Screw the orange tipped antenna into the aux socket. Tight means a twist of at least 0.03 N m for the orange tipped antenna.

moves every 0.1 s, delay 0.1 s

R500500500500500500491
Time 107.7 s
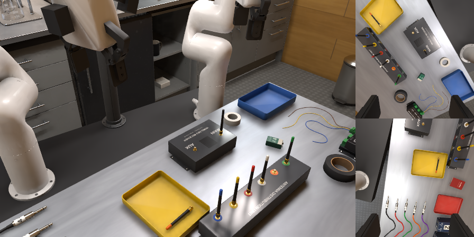C535 R468561368510600502579493439089e370534403 L538556411497600497489503599089e548532510

R503504495502500498500 L503496502
R508510486506501495477 L508491505
R514518477511502492500 L514484508
R519525473514501489479 L518479511
R521530473515501487500 L517479511
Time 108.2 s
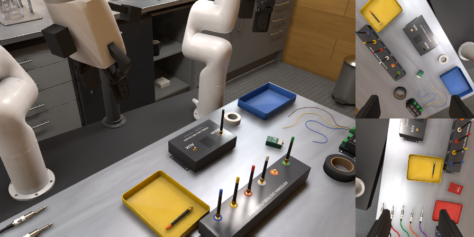C535 R473566362517598512578494437063e371534402 L542552414497600496489503599089e549532510

R521535474516502487478 L514483509
R521537479516502487500 L509491506
R520540482516502487481 L504496502
R520543486516503486500
R520547490516503486500
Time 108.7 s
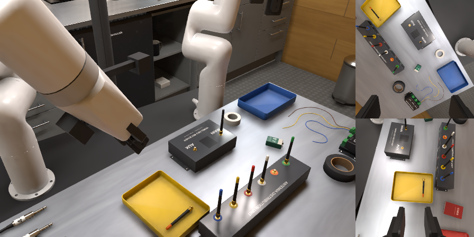C535 R483584351538585538575496434024e378532397 L547546417497600496488503599089e549532510

R520550495516502486500
R519552498516502487500
R518555502516502487500
R518552504515503487500
R516550505512503489500e585519507
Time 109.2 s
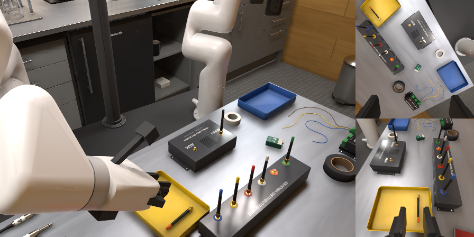C535 R493610349555561557572500431024e402531396 L547546417497600497489503599089e548532510

R513544505508502492500e561521498 L500500500
R509536506505501495500
R507526506
R503515503501501499500
hold
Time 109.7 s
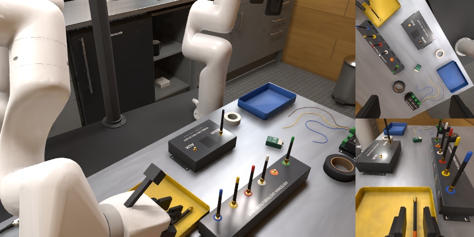C535 R498628352561549562571500429024e430539397 L547546417497600497488503599089e548532510

hold
hold
R502507502
R504515504500500500496
R504518505
R503514503500500500495
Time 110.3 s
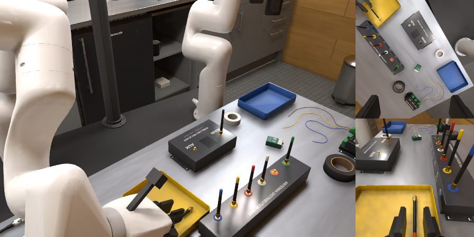C535 R499632353562548562571501429024e433541396 L547546417497600497489503599089e548532510

R501511501
R501509502
hold
hold
R500500499
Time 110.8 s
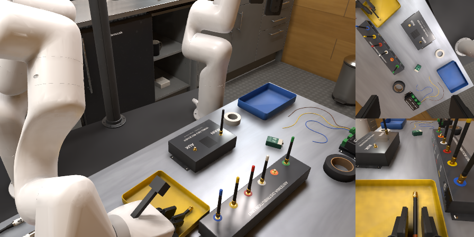C535 R500637354562548562571501429019e436543396 L547546417497600497489503599089e548532510

R500500499500500500482
hold
hold
hold
hold
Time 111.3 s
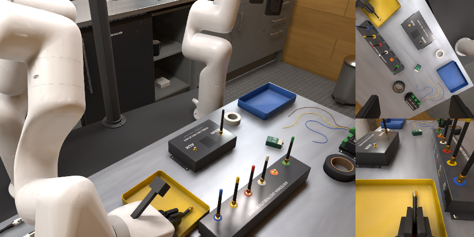C535 R500637354562548562571501429006e436543396 L547546417497600497489503599089e548532510

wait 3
R501490501497499500500e494495507
R501480502494497501500
R503473505489495503500
R504475507486493505500
R505475510484491505500
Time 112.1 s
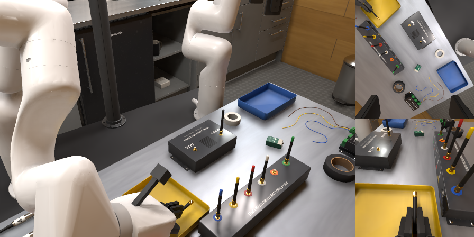C535 R500631354559554560573496432006e430539399 L547546417497600497489503599089e548532510

R505476511483491505500
R504478515483491505500
R505481517483491506500
R506484518483492505500
R508483521483491504500
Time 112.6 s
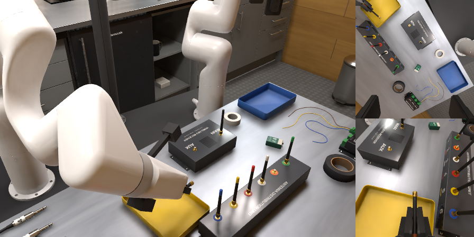C535 R502619361545575550583485447006e404531398 L547546417497600497489503599089e548532510

R507484523482491504500
R507486523482492505500
R506489524483492505500
R506490526483491505500
R506492526483491505500
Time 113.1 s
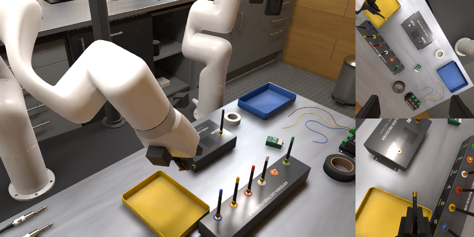C535 R506612372533590530591478466006e390531393 L547546417497600497489503599089e548532510

R506494526484492505500
R506496526484492505500
R505497527483492505500
R504499526483492505500
R504500525483491505500
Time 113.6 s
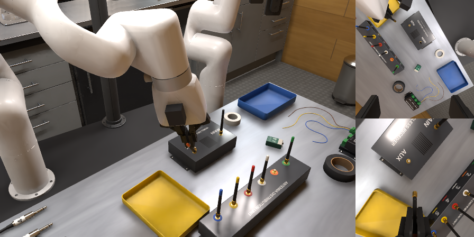C535 R509609386522597505597479487006e391531397 L547546417497600497489503599089e548532510

R505502524484491505500
R505503524484492505500
R504504523483492505500
R503505522483492504500
R503507520483491504500
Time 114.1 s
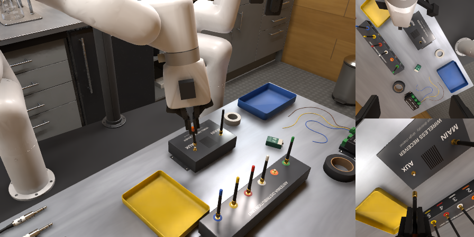C535 R511610398515597479599486507006e397530402 L547546417497600497489503599089e548532510

R503508518483491505500
R502507514485493505500
R502506510488494503500
R501506506492496502500
R500506504495497501500
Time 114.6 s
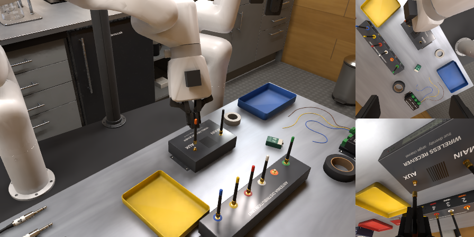C535 R512613407513589456597497523006e404530408 L547546417497600497489503599089e548532510

R500504501
R500502500
hold
hold
hold
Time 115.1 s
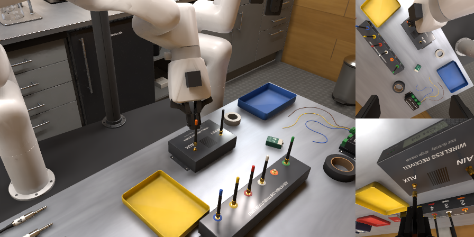C535 R512615408514587452597499526006e406530409 L547546417497600497489503599089e548532510

R500503500499500501500
R500505500
R500506501
R500504500
R500504500
R500504500500502500500
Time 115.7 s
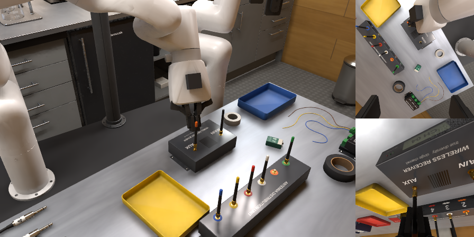C535 R512617408513586451597500526006e407531410 L547546417497600497489503599089e548532510

R501502501500508500500
R502502501500515501500
R502502501500518501500
R502502501500519500500
R502502500500519500500
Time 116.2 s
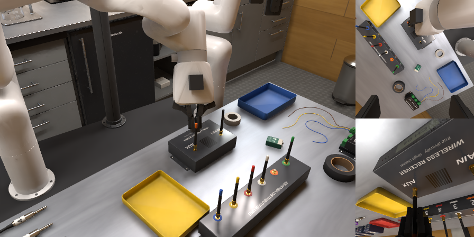C535 R513618408503586450600501509006e412532413 L547546417497600497489503599089e548532510

R503502500500520500500
R503502500500520500500
R502502500500520500500
R502501500501519500500e518509511
R502501499501518500500
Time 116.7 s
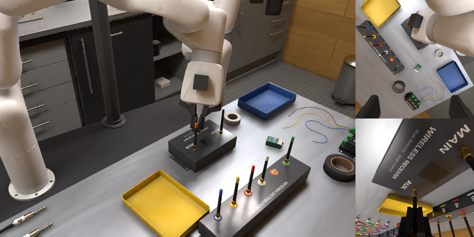C535 R514618408486586451597501474006e422535417 L547546417497600497489503599089e548532510

R501500500500512500500
R500499500
R500498500
hold
hold
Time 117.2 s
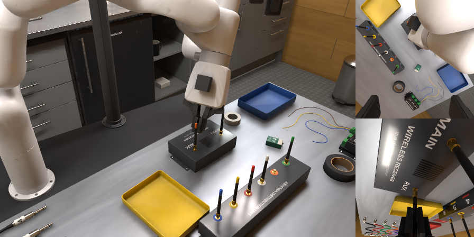C535 R515618408478586455591501458006e427538420 L547546417497600497489503599089e548532510

R500498500500500500512
hold
hold
hold
R500500500502500499500
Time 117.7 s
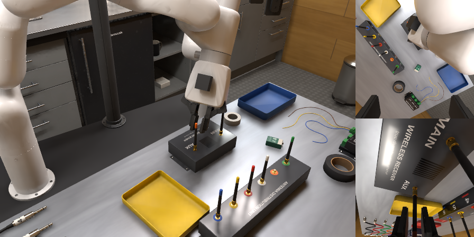C535 R515617408478587455591501458018e426538420 L547546417497600497489503599089e548532510

R499498499507500497500
R499495497511500494500
R499494496513500493500
R498495498514500493500
R498496497515500493500
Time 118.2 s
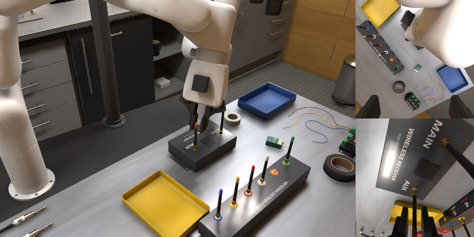C535 R515615407485594469591500458018e421535416 L547546417497600497489503599089e548532510

R498496495515500493500
R498497494515500493500
R498497495514500493500
R498498495513501493500
R498499497510491495500
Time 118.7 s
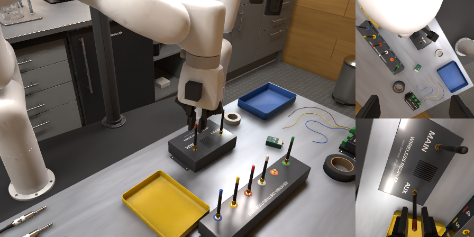C535 R514614404497600494591500458018e411531409 L547546417497600497489503599089e548532510

R499500498505474498500
R500500500501461500500
R500500501500456500500
R500500499500456500500
R500500500500456500500
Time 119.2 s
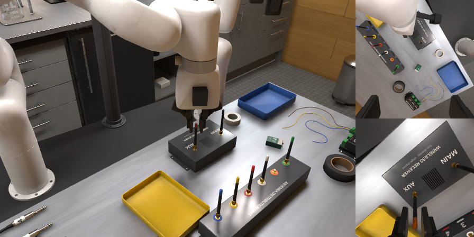C535 R513613404500600500599500512018e408531407 L547546417497600497489503599089e548532510

R501500501500456500500
R500500500500456500500
R500500500500466500500
R500500500500483500500
hold
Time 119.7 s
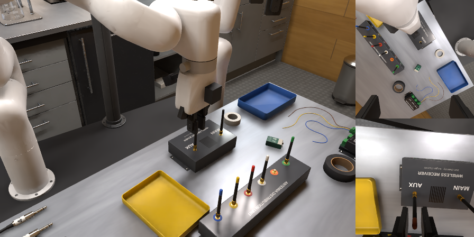C535 R513614404500600500568500573018e408531407 L547546417497600497489503599089e548532510

hold
hold
R500500501500500500482
hold
hold
R500500500
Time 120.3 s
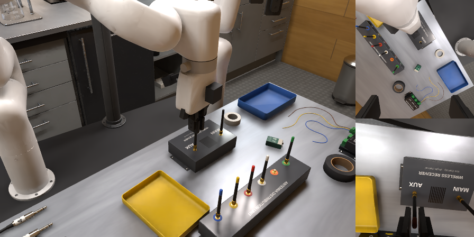C535 R513613404500600500568500574006e408531407 L547546417497600497489503599089e548532510

R500500500500504500500
R500500500500522500500
R500500500500542500500
R500500500500553500500
R500500500500555500500
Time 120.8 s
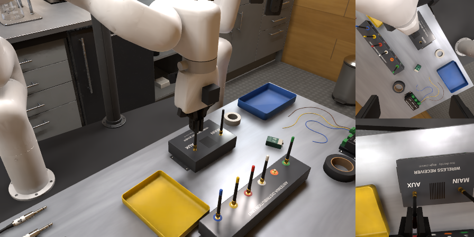C535 R513613404500600500587500550005e408531407 L547546417497600497489503599089e548532510

R500500500500555500500
R500500500500554500500
R500500500500555500500
R500500500500556500500
R500500500500555500500
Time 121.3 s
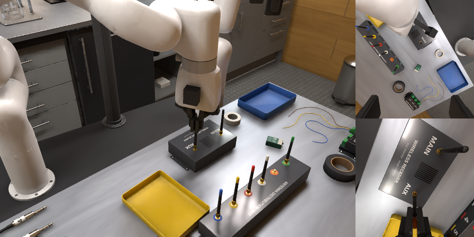C535 R513614404500600500589500455005e408531407 L547546417497600497489503599089e548532510

R500500500500555500500
R500500500500555500500
R500500500501555500500
R500500500501555500500
R500500500500555500500
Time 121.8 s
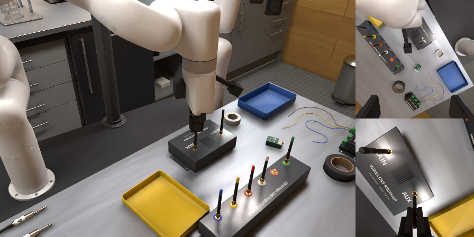C535 R513614404500600500511500401005e408531407 L547546417497600497489503599089e548532510

R500500500500555500500
R500500500500555500500
R500500500500556500500
R500500501500555500500
R500500500501555500500
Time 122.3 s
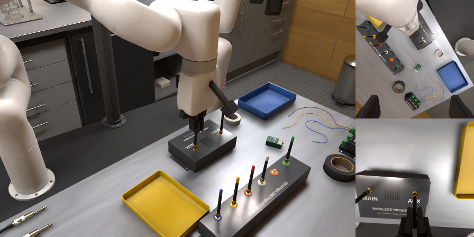C535 R513614404500600500423500437005e408531407 L547546417497600497489503599089e548532510

R500500500501555500500
R500500501500555500500
R500500501500555500500
R500499500501555500500
R500499500501555500500
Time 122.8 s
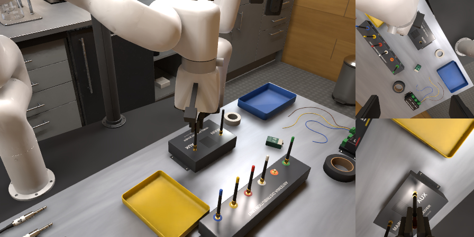C535 R513614404500600500405500530005e408531407 L547546417497600497489503599089e548532510

R500499501500555500500
R500499501500551500510
R500499500501533500509
R500500500501513500500
R500501499
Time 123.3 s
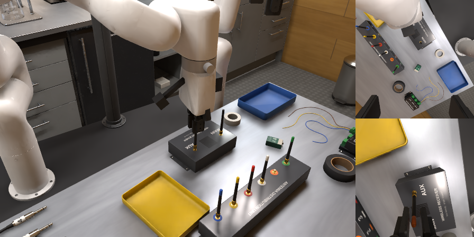C535 R513613404501600500462500592016e408531407 L547546417497600497489503599089e548532510

R500501500500500501500
hold
hold
hold
R500500500500477499500
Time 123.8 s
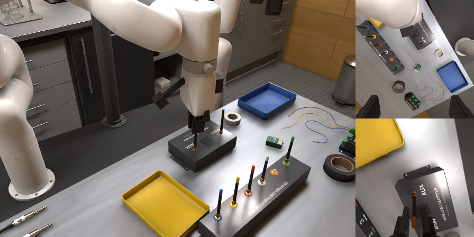C535 R513614404500600500464499593015e409531407 L547546417497600497489503599089e548532510

R500500500500454499500
R500500499500443500500
R500500500499443500500
R500500500499442500500
R500500501500442500500
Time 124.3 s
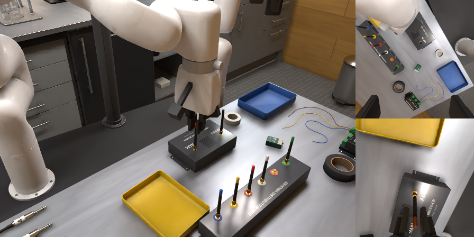C535 R513614404500600500411500545015e408531407 L547546417497600497489503599089e548532510

R500500499500442500500
R500500500500442500500
R500499500500442500500
R500500500500443500500
R500500500500443500500
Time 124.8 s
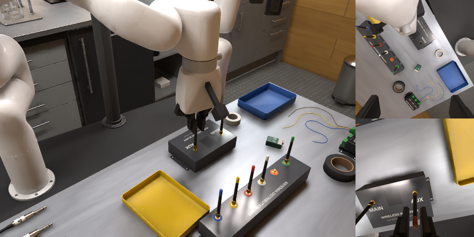C535 R513613404500600500416500445015e408531407 L547546417497600497489503599089e548532510

R500500500500443500500
R500500500500443500500
R500501500500442500500
R500500500500441500500
R500500500500441500500
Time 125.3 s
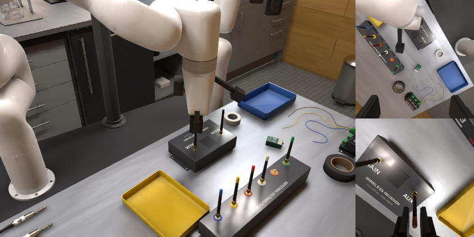C535 R513614404500600500504500400015e409531407 L547546417497600497489503599089e548532510

R500500500500442500500
R500500501500443500500
R500500500500442500500
R500500499500442500500
R500500500500442500500
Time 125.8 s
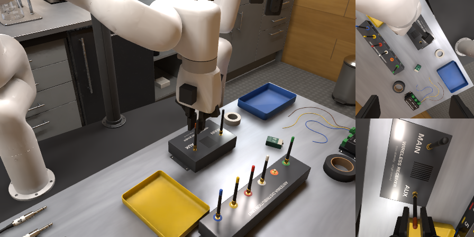C535 R513614404500600500589500454015e408531407 L547546417497600497489503599089e548532510

R500500500500442500500
R500500500500442500500
R500500500500442500500
R500500500500443500500
R500500500500446500500
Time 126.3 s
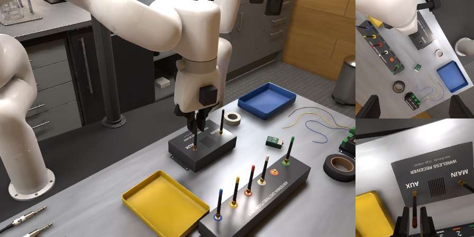C535 R513614404500600500585500553015e408531407 L547546417497600497489503599089e548532510

R500500499500466500500
R500500500500486500500
hold
R500500500500500500485
hold
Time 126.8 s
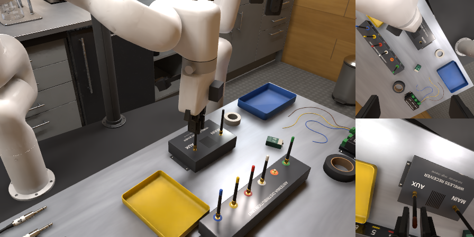C535 R513614404500600500546500589015e408531407 L547546417497600497489503599089e548532510

hold
hold
R500500500500504500500
R500500500500523500500
R500500500500545500500
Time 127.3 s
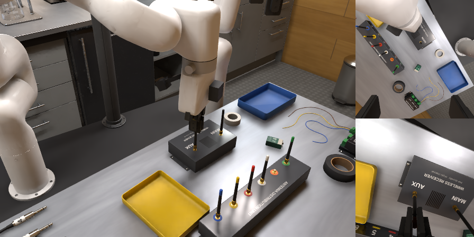C535 R513614404500600500548500588005e408531407 L547546417497600497489503599089e548532510

R500500500500556500500
R500500500500558500500
R500500500500558500500
R500500500500558500500
R500500500501558500500
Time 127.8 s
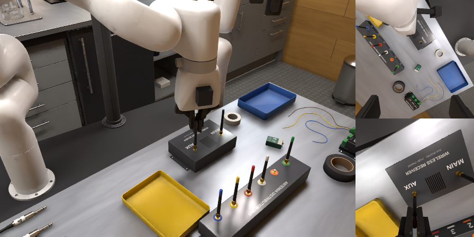C535 R513614404500600500599500514005e408531407 L547546417497600497489503599089e548532510

R500500500500558500500
R500500500500558500500
R500499500500558500500
R500499500501558500500
R500499500500558500500
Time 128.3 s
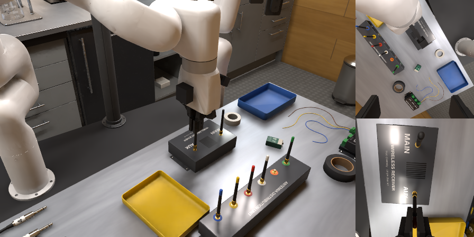C535 R513614404500600500562500422005e408531407 L547546417497600497489503599089e548532510

R500499500500558500500
R500499500500558500500
R500499500500558500500
R500499500500558500500
R500499500500558500500
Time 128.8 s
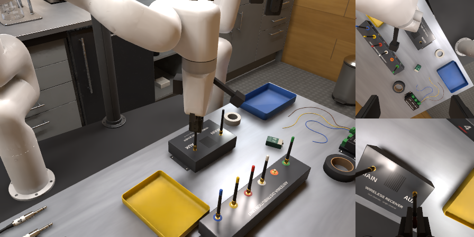C535 R513614404500600500463500407005e408531407 L547546417497600497489503599089e548532510

R500499500500558500500
R500499500500558500500
R500499500500558500500
R500499500501559500500
R500499500500558500500
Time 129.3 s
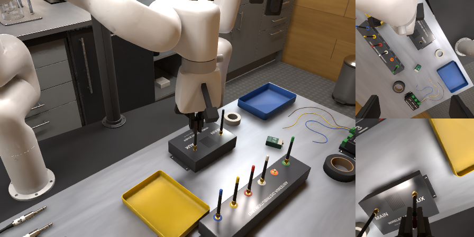C535 R513614404500600500401500485005e408531407 L547546417497600497489503599089e548532510

R500499500500557500500
R500499500500558500500
R500499500501558500500
R500499500500555500510
R500499500500535500509
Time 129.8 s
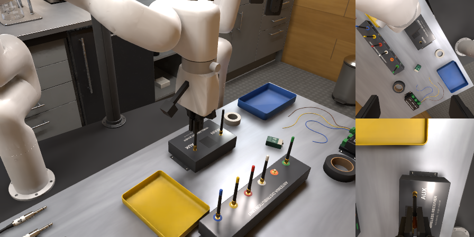C535 R513614404500600500437500578005e408531407 L547546417497600497489503599089e548532510

hold
hold
hold
hold
R500501500500477500500
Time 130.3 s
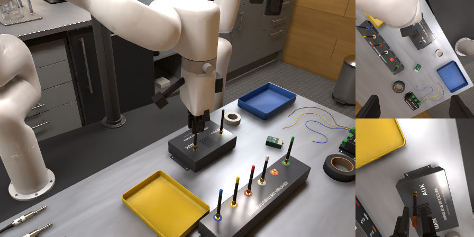C535 R513613404500600500464500593015e408531407 L547546417497600497489503599089e548532510

R500500500500454500500
R500500500500443500500
R500500501500441500500
R500500501500441500500
R500500500500442500500
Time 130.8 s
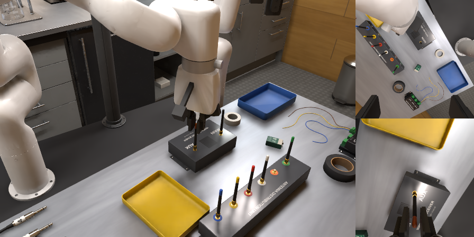C535 R513614404500600500407500535015e408531407 L547546417497600497489503599089e548532510

R500500499500442500500
R500500500500442500500
R500500500500442500500
R500500500500442499500
R500500500500442499500
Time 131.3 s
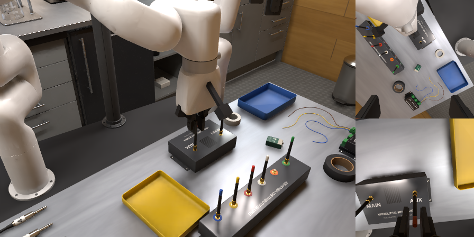C535 R513613404500600500422500437015e409531407 L547546417497600497489503599089e548532510

R500499500500442500500
R500500500499442500500
R500501500500442500500
R500500500500442500500
R501499500500442500500
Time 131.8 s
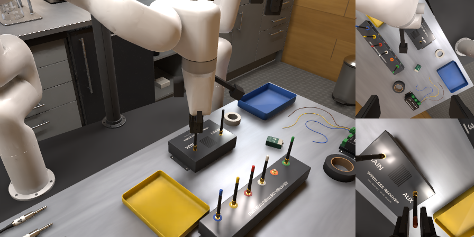C535 R513614404500600500516500401015e408531407 L547546417497600497489503599089e548532510

R500500500500442500500
R500500500500442500500
R500500499500442500500
R500500500500442500500
R500500501500442500500
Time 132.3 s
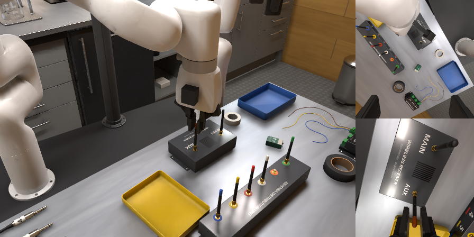C535 R513613404500600500593500464015e409531407 L547546417497600497489503599089e548532510

R500500500500443500500
R500500500500442500500
R500500500500442500500
R500500500500442500500
R500500500500446500500
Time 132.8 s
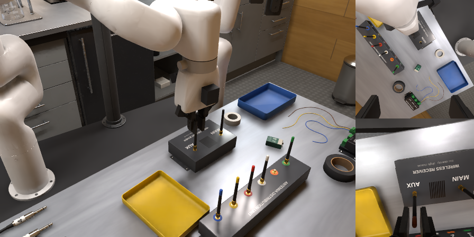C535 R513613404500600500578500562015e409531407 L547546417497600497489503599089e548532510

R500500500500465500500
hold
R500500500500498500500
R500500499500500500485
hold
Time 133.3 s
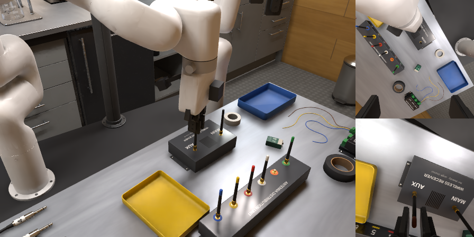C535 R513613404500600500546500589015e409531407 L547546417497600497489503599089e548532510

R500500500
hold
R500500500500504500500
R500500500500523500500
R500500500500544500500
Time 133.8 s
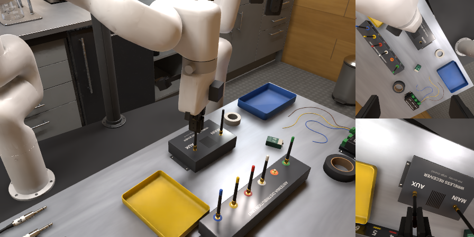C535 R513613404500600500551500586005e409531407 L547546417497600497489503599089e548532510

R500500500500555500500
R500500500500558500500
R500500500500558500500
R500500500500558500500
R500500500500557500500
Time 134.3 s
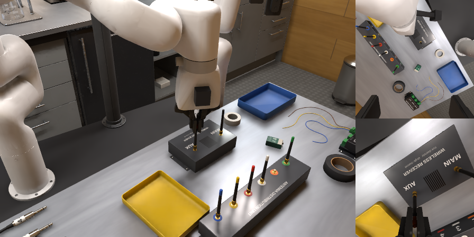C535 R513614404500600500600500504005e409531407 L547546417497600497489503599089e548532510

R500500500500558500500
R500500500500558500500
R500500500500558500500
R500500500500558500500
R500500500500558500500
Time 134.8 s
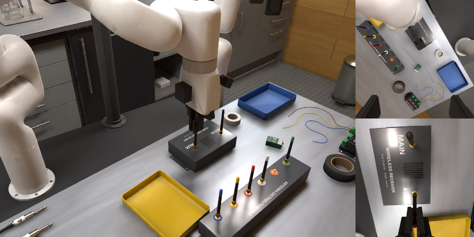C535 R513614404500600500554500416005e409531407 L547546417497600497489503599089e548532510

R500500500500558500500
R500500500500558500500
R500500500500558500500
R500500500500558500500
R500500500500558500500
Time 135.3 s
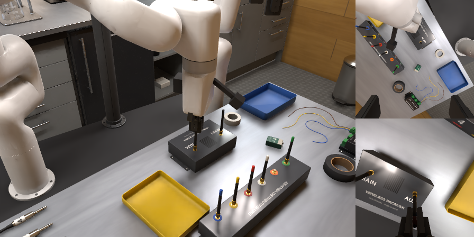C535 R513614404500600500454500411005e409531407 L547546417497600497489503599089e548532510

R500500500500558500500
R500500500500558500500
R500499500500558500500
R500499500500558500500
R500499500500558500500
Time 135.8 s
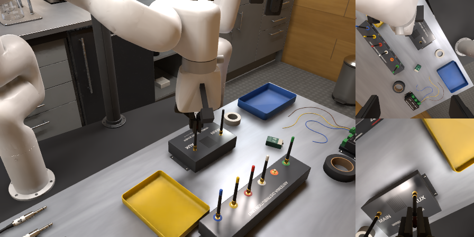C535 R513614404500600500400500495005e408531407 L547546417497600497489503599089e548532510

R500499500500558500500
R500499500500557500500
R500499500500558500500
R500499500500555500510
R500499500500535500509
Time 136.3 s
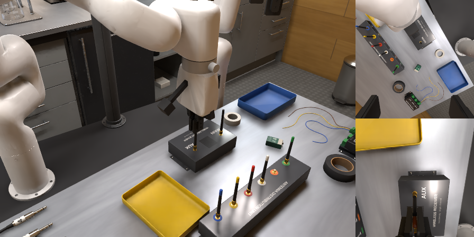C535 R513614404500600500445500583005e408531407 L547546417497600497489503599089e548532510

R500500500500514500500
hold
R500501500
hold
hold
R500500500500476500500
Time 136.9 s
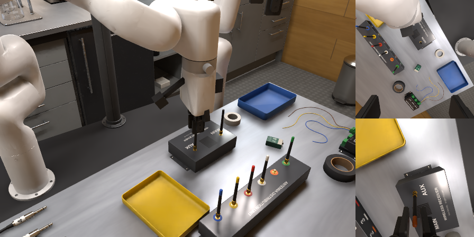C535 R513613404500600500464500593015e408531407 L547546417497600497489503599089e548532510

R500500500500453500500
R500500500500443500500
R500500500500442500500
R500500500500441500500
R500500500500442500500
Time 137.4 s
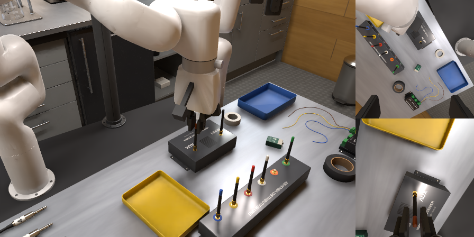C535 R513613404500600500406500535015e408531407 L547546417497600497489503599089e548532510

R500500500500443500500
R500500500500442500500
R500500500500441500500
R500500500500442500500
R500500500500442500500
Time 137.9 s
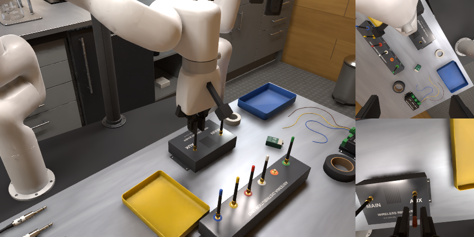C535 R513614404500600500423500436015e409531407 L547546417497600497489503599089e548532510

R500500500500442500500
R500500500500442499500
R500500500500442499500
R500500500500443500500
R500500501500442500500
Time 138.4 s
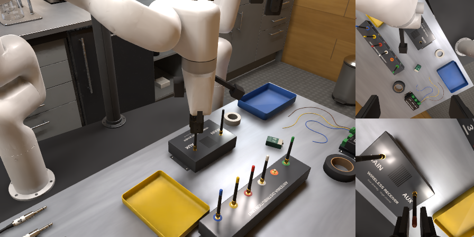C535 R513613404500600500516500401015e408531407 L547546417497600497489503599089e548532510

R500500500500442500500
R500500500500442500500
R500500500500442500500
R500500500500442500500
R500500499500442499500
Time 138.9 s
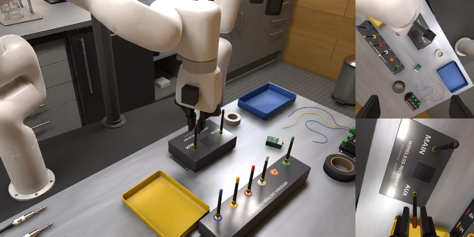C535 R513614404500600500593500464015e409531407 L547546417497600497489503599089e548532510

R500500500500441499500
R499500500500442500500
R500500500499442500500
R500500500499441500500
R500500500500445500500
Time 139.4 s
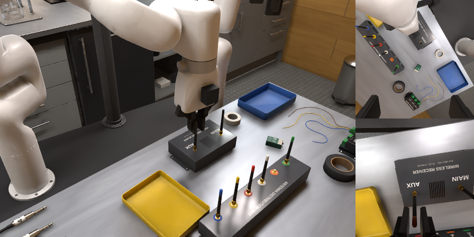C535 R513614404500600500578500563015e408531407 L547546417497600497489503599089e548532510

R500500500500466500500
R500500500500487500500
R500500500500498500500
R500500500500500500485
hold
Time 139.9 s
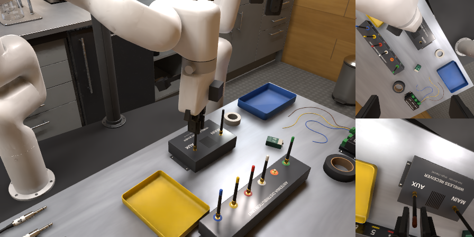C535 R513614404500600500546500589015e408531407 L547546417497600497489503599089e548532510

R500500500
hold
R500500500500504500500
R500500500500523500500
R500500500500544500500
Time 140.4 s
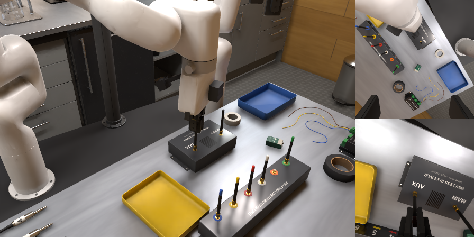C535 R513614404500600500550500586005e408531407 L547546417497600497489503599089e548532510

R500500500500556500500
R500500500500557500500
R500500500500558500500
R500500500501558500500
R500500500501558500500
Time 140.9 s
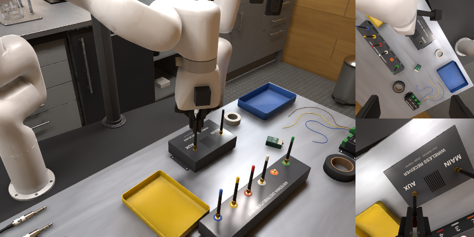C535 R513614404500600500600500505005e408531407 L547546417497600497489503599089e548532510

R500500500500558500500
R500500500500558500500
R500500500500558500500
R500500500500558500500
R500500500500557500500
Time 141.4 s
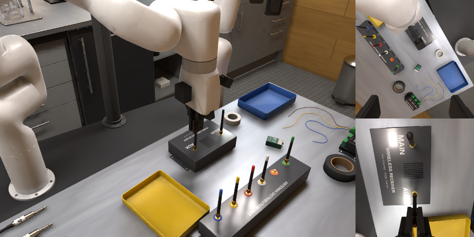C535 R513614404500600500554500416005e408531407 L547546417497600497489503599089e548532510

R500500500500558500500
R500500500500557500500
R500500500500558500500
R500500500501558500500
R500500500500559500500
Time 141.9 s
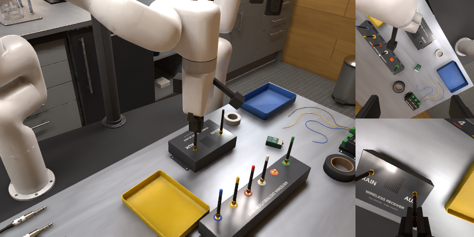C535 R513614404500600500455500411005e408531407 L547546417497600497489503599089e548532510

R500499500500558500500
R500499500500557500500
R500499500501558500500
R500499501500558500500
R500499500500558500500
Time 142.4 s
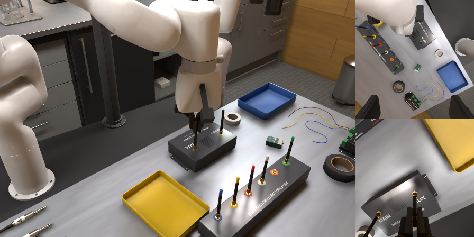C535 R513614404500600500400500494005e408531407 L547546417497600497489503599089e548532510

R500499500500559500500
R500499500501558500500
R500499500500558500500
R500499500500554500510
R500499500500534500509
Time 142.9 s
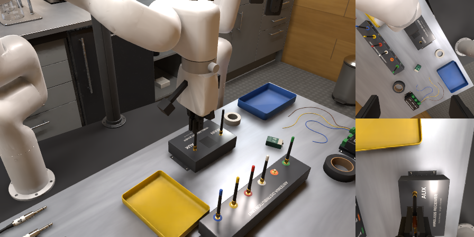C535 R513614404500600500444500583006e408531407 L547546417497600497489503599089e548532510

R500500500501513500500
hold
R500501500500500501500
hold
R500500501500500500500
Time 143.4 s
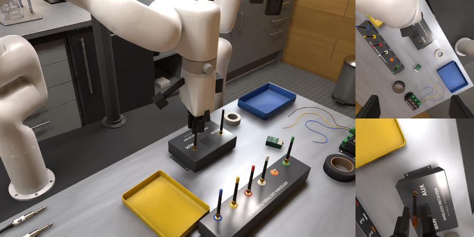C535 R513613404500600500463500593015e408531407 L547546417497600497489503599089e548532510

hold
R500500500
hold
R500500499500488500500
R500500500500466500500
R500500500500449500500
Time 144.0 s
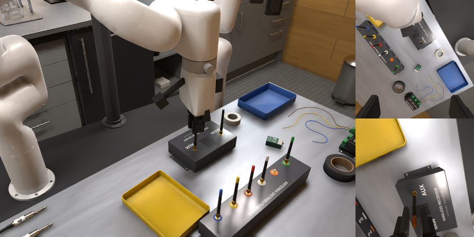C535 R513613404500600500458500591015e408531407 L547546417497600497489503599089e548532510

R500500500500444500500
R500500500500442500500
R500500500500442500500
R500500500500443499500
R500500500500443499500
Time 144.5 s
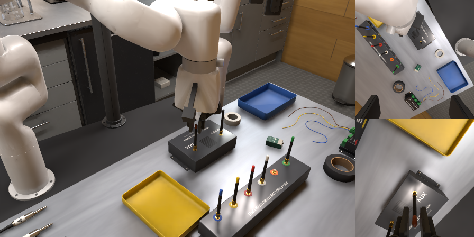C535 R513614404500600500401500515015e409531407 L547546417497600497489503599089e548532510

R500500500500443500500
R500500500500444500500
R500500500500443500500
R500500500500443500500
R500500500500443500500
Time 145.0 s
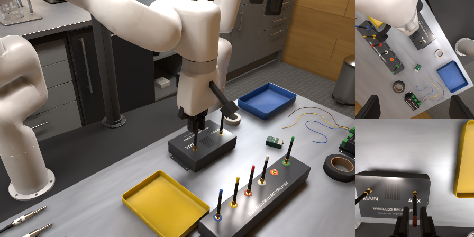C535 R513614404500600501436500423015e408531407 L547546417497600497489503599089e548532510

R500500500500443500500
R500500500500443499500
R500500500500443499500
R499500500500442500500
R500500500500443500500
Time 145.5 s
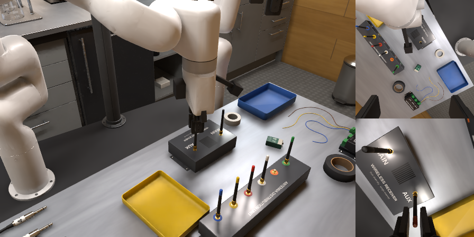C535 R513614404500600500533500406015e408531407 L547546417497600497489503599089e548532510

R501500500500443500500
R500500500500443500500
R500500500500442500500
R500500500500443499500
R500500499500443499500
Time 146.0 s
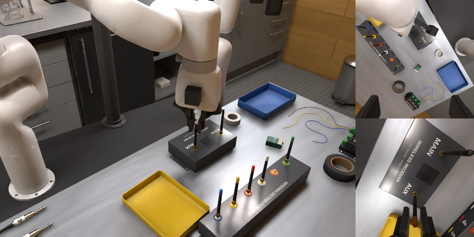C535 R513614404500600500598500480015e409531407 L547546417497600497489503599089e548532510

R500500500500443500500
R500500500499442500500
R500500500500442500500
R500499500500455500500
R500500500500478500500
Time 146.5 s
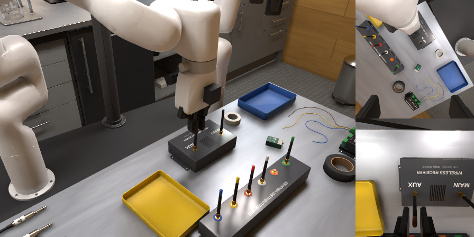C535 R513614404500600500567500574015e408531407 L547546417497600497489503599089e548532510

hold
hold
R501500500500500500485
hold
R500500500
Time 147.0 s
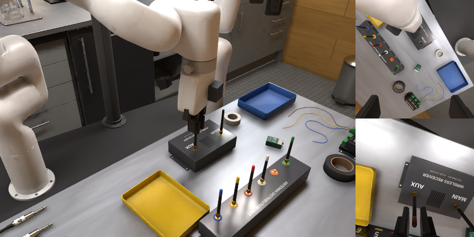C535 R513613404500600500551500586015e408531407 L547546417497600497489503599089e548532510

hold
hold
hold
R500499500500513500500
R500500500500535500500
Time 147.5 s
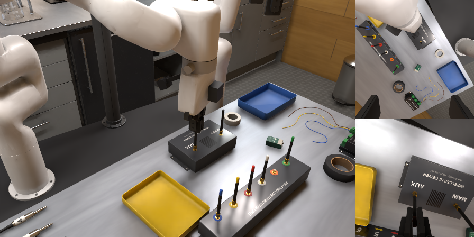C535 R513614404500600500553500585005e408531407 L547546417497600497489503599089e548532510

R500500500500551500500
R500499500500557500500
R500499500500557500500
R500499500500557500500
R500499500500557500500
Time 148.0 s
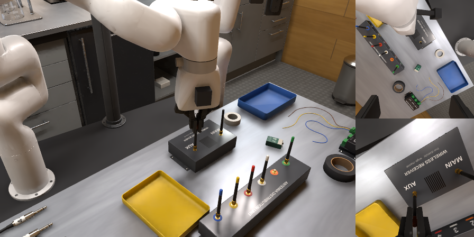C535 R513614404500600500600500509005e408531407 L547546417497600497489503599089e548532510

R500499500500558500500
R500499500500557500500
R500499500500557500500
R500499500500558500500
R500499500500558500500
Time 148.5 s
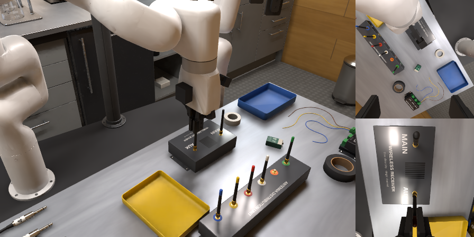C535 R513614404500600500558500419005e408531407 L547546417497600497489503599089e548532510

R500499500500558500500
R500499500500557500500
R500499500500557500500
R500499500500558500500
R500499500500558500500
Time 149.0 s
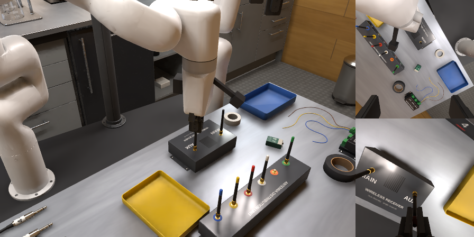C535 R513614404500600500460500408005e408531407 L547546417497600497489503599089e548532510

R500499500500558500500
R500499500500558500500
R500499500500558500500
R500499500500558500500
R500499500500558500500
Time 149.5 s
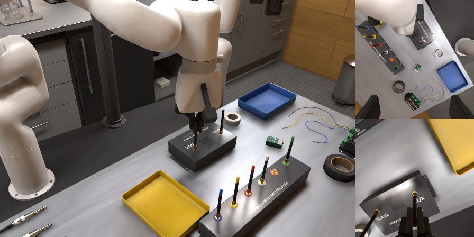C535 R513614404500600500401500489006e408531407 L547546417497600497489503599089e548532510

R500499500500557500500
R500499500500558500500
R500499500500546500500
R500499500500524500500
hold
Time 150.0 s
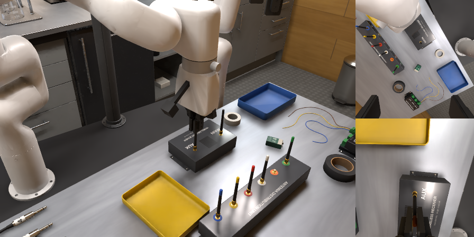C535 R513614404500600500430500572005e408531407 L547546417497600497489503599089e548532510

hold
hold
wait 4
R500499500500521500500
R500499500500539500500
R500499500501532500500
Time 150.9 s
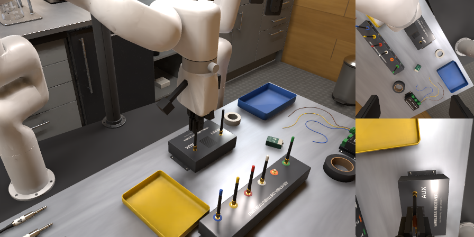C535 R513614404500600500447500585006e408531407 L547546417497600497489503599089e548532510

hold
R500499500500502500500
hold
hold
R500499500500500500516
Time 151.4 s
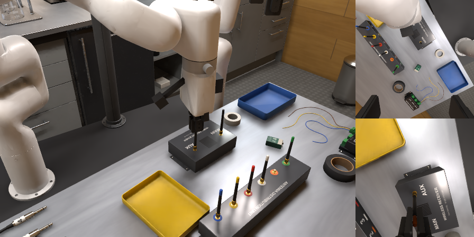C535 R513614404500600500464500593005e408531407 L547546417497600497489503599089e548532510

hold
hold
hold
R500495500500500500508
R500485500
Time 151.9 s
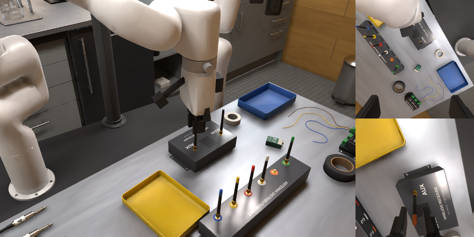C535 R513613404500600500464500593025e408531407 L547546417497600497489503599089e548532510

R500471500500500500516
R499461500
R500457500500500500522
R500460500
R500473500
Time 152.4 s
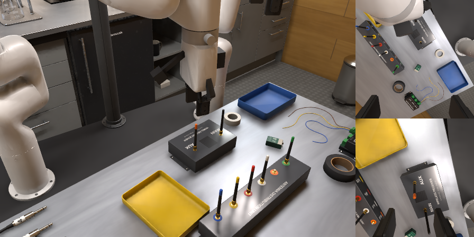C535 R513596404501600500464500593060e406530408 L547546417497600497489503599089e548532510

R500487499
R500497500
hold
hold
hold
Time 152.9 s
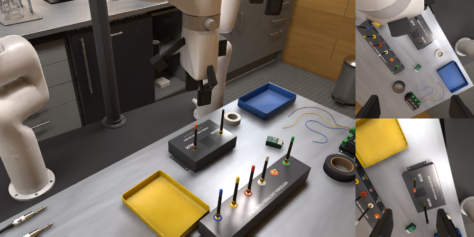C535 R513591404500600500464500593060e406530408 L547546417497600497489503599089e548532510

hold
R500501500
hold
R500501500
hold
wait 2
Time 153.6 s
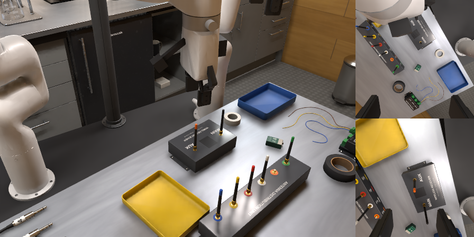C535 R513591404500600500464500593060e406530408 L547546417497600497489503599089e548532510

hold
hold
hold
hold
hold
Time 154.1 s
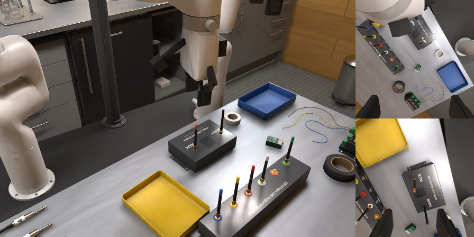C535 R513591404500600500464500593060e406530408 L547546417497600497489503599089e548532510

done
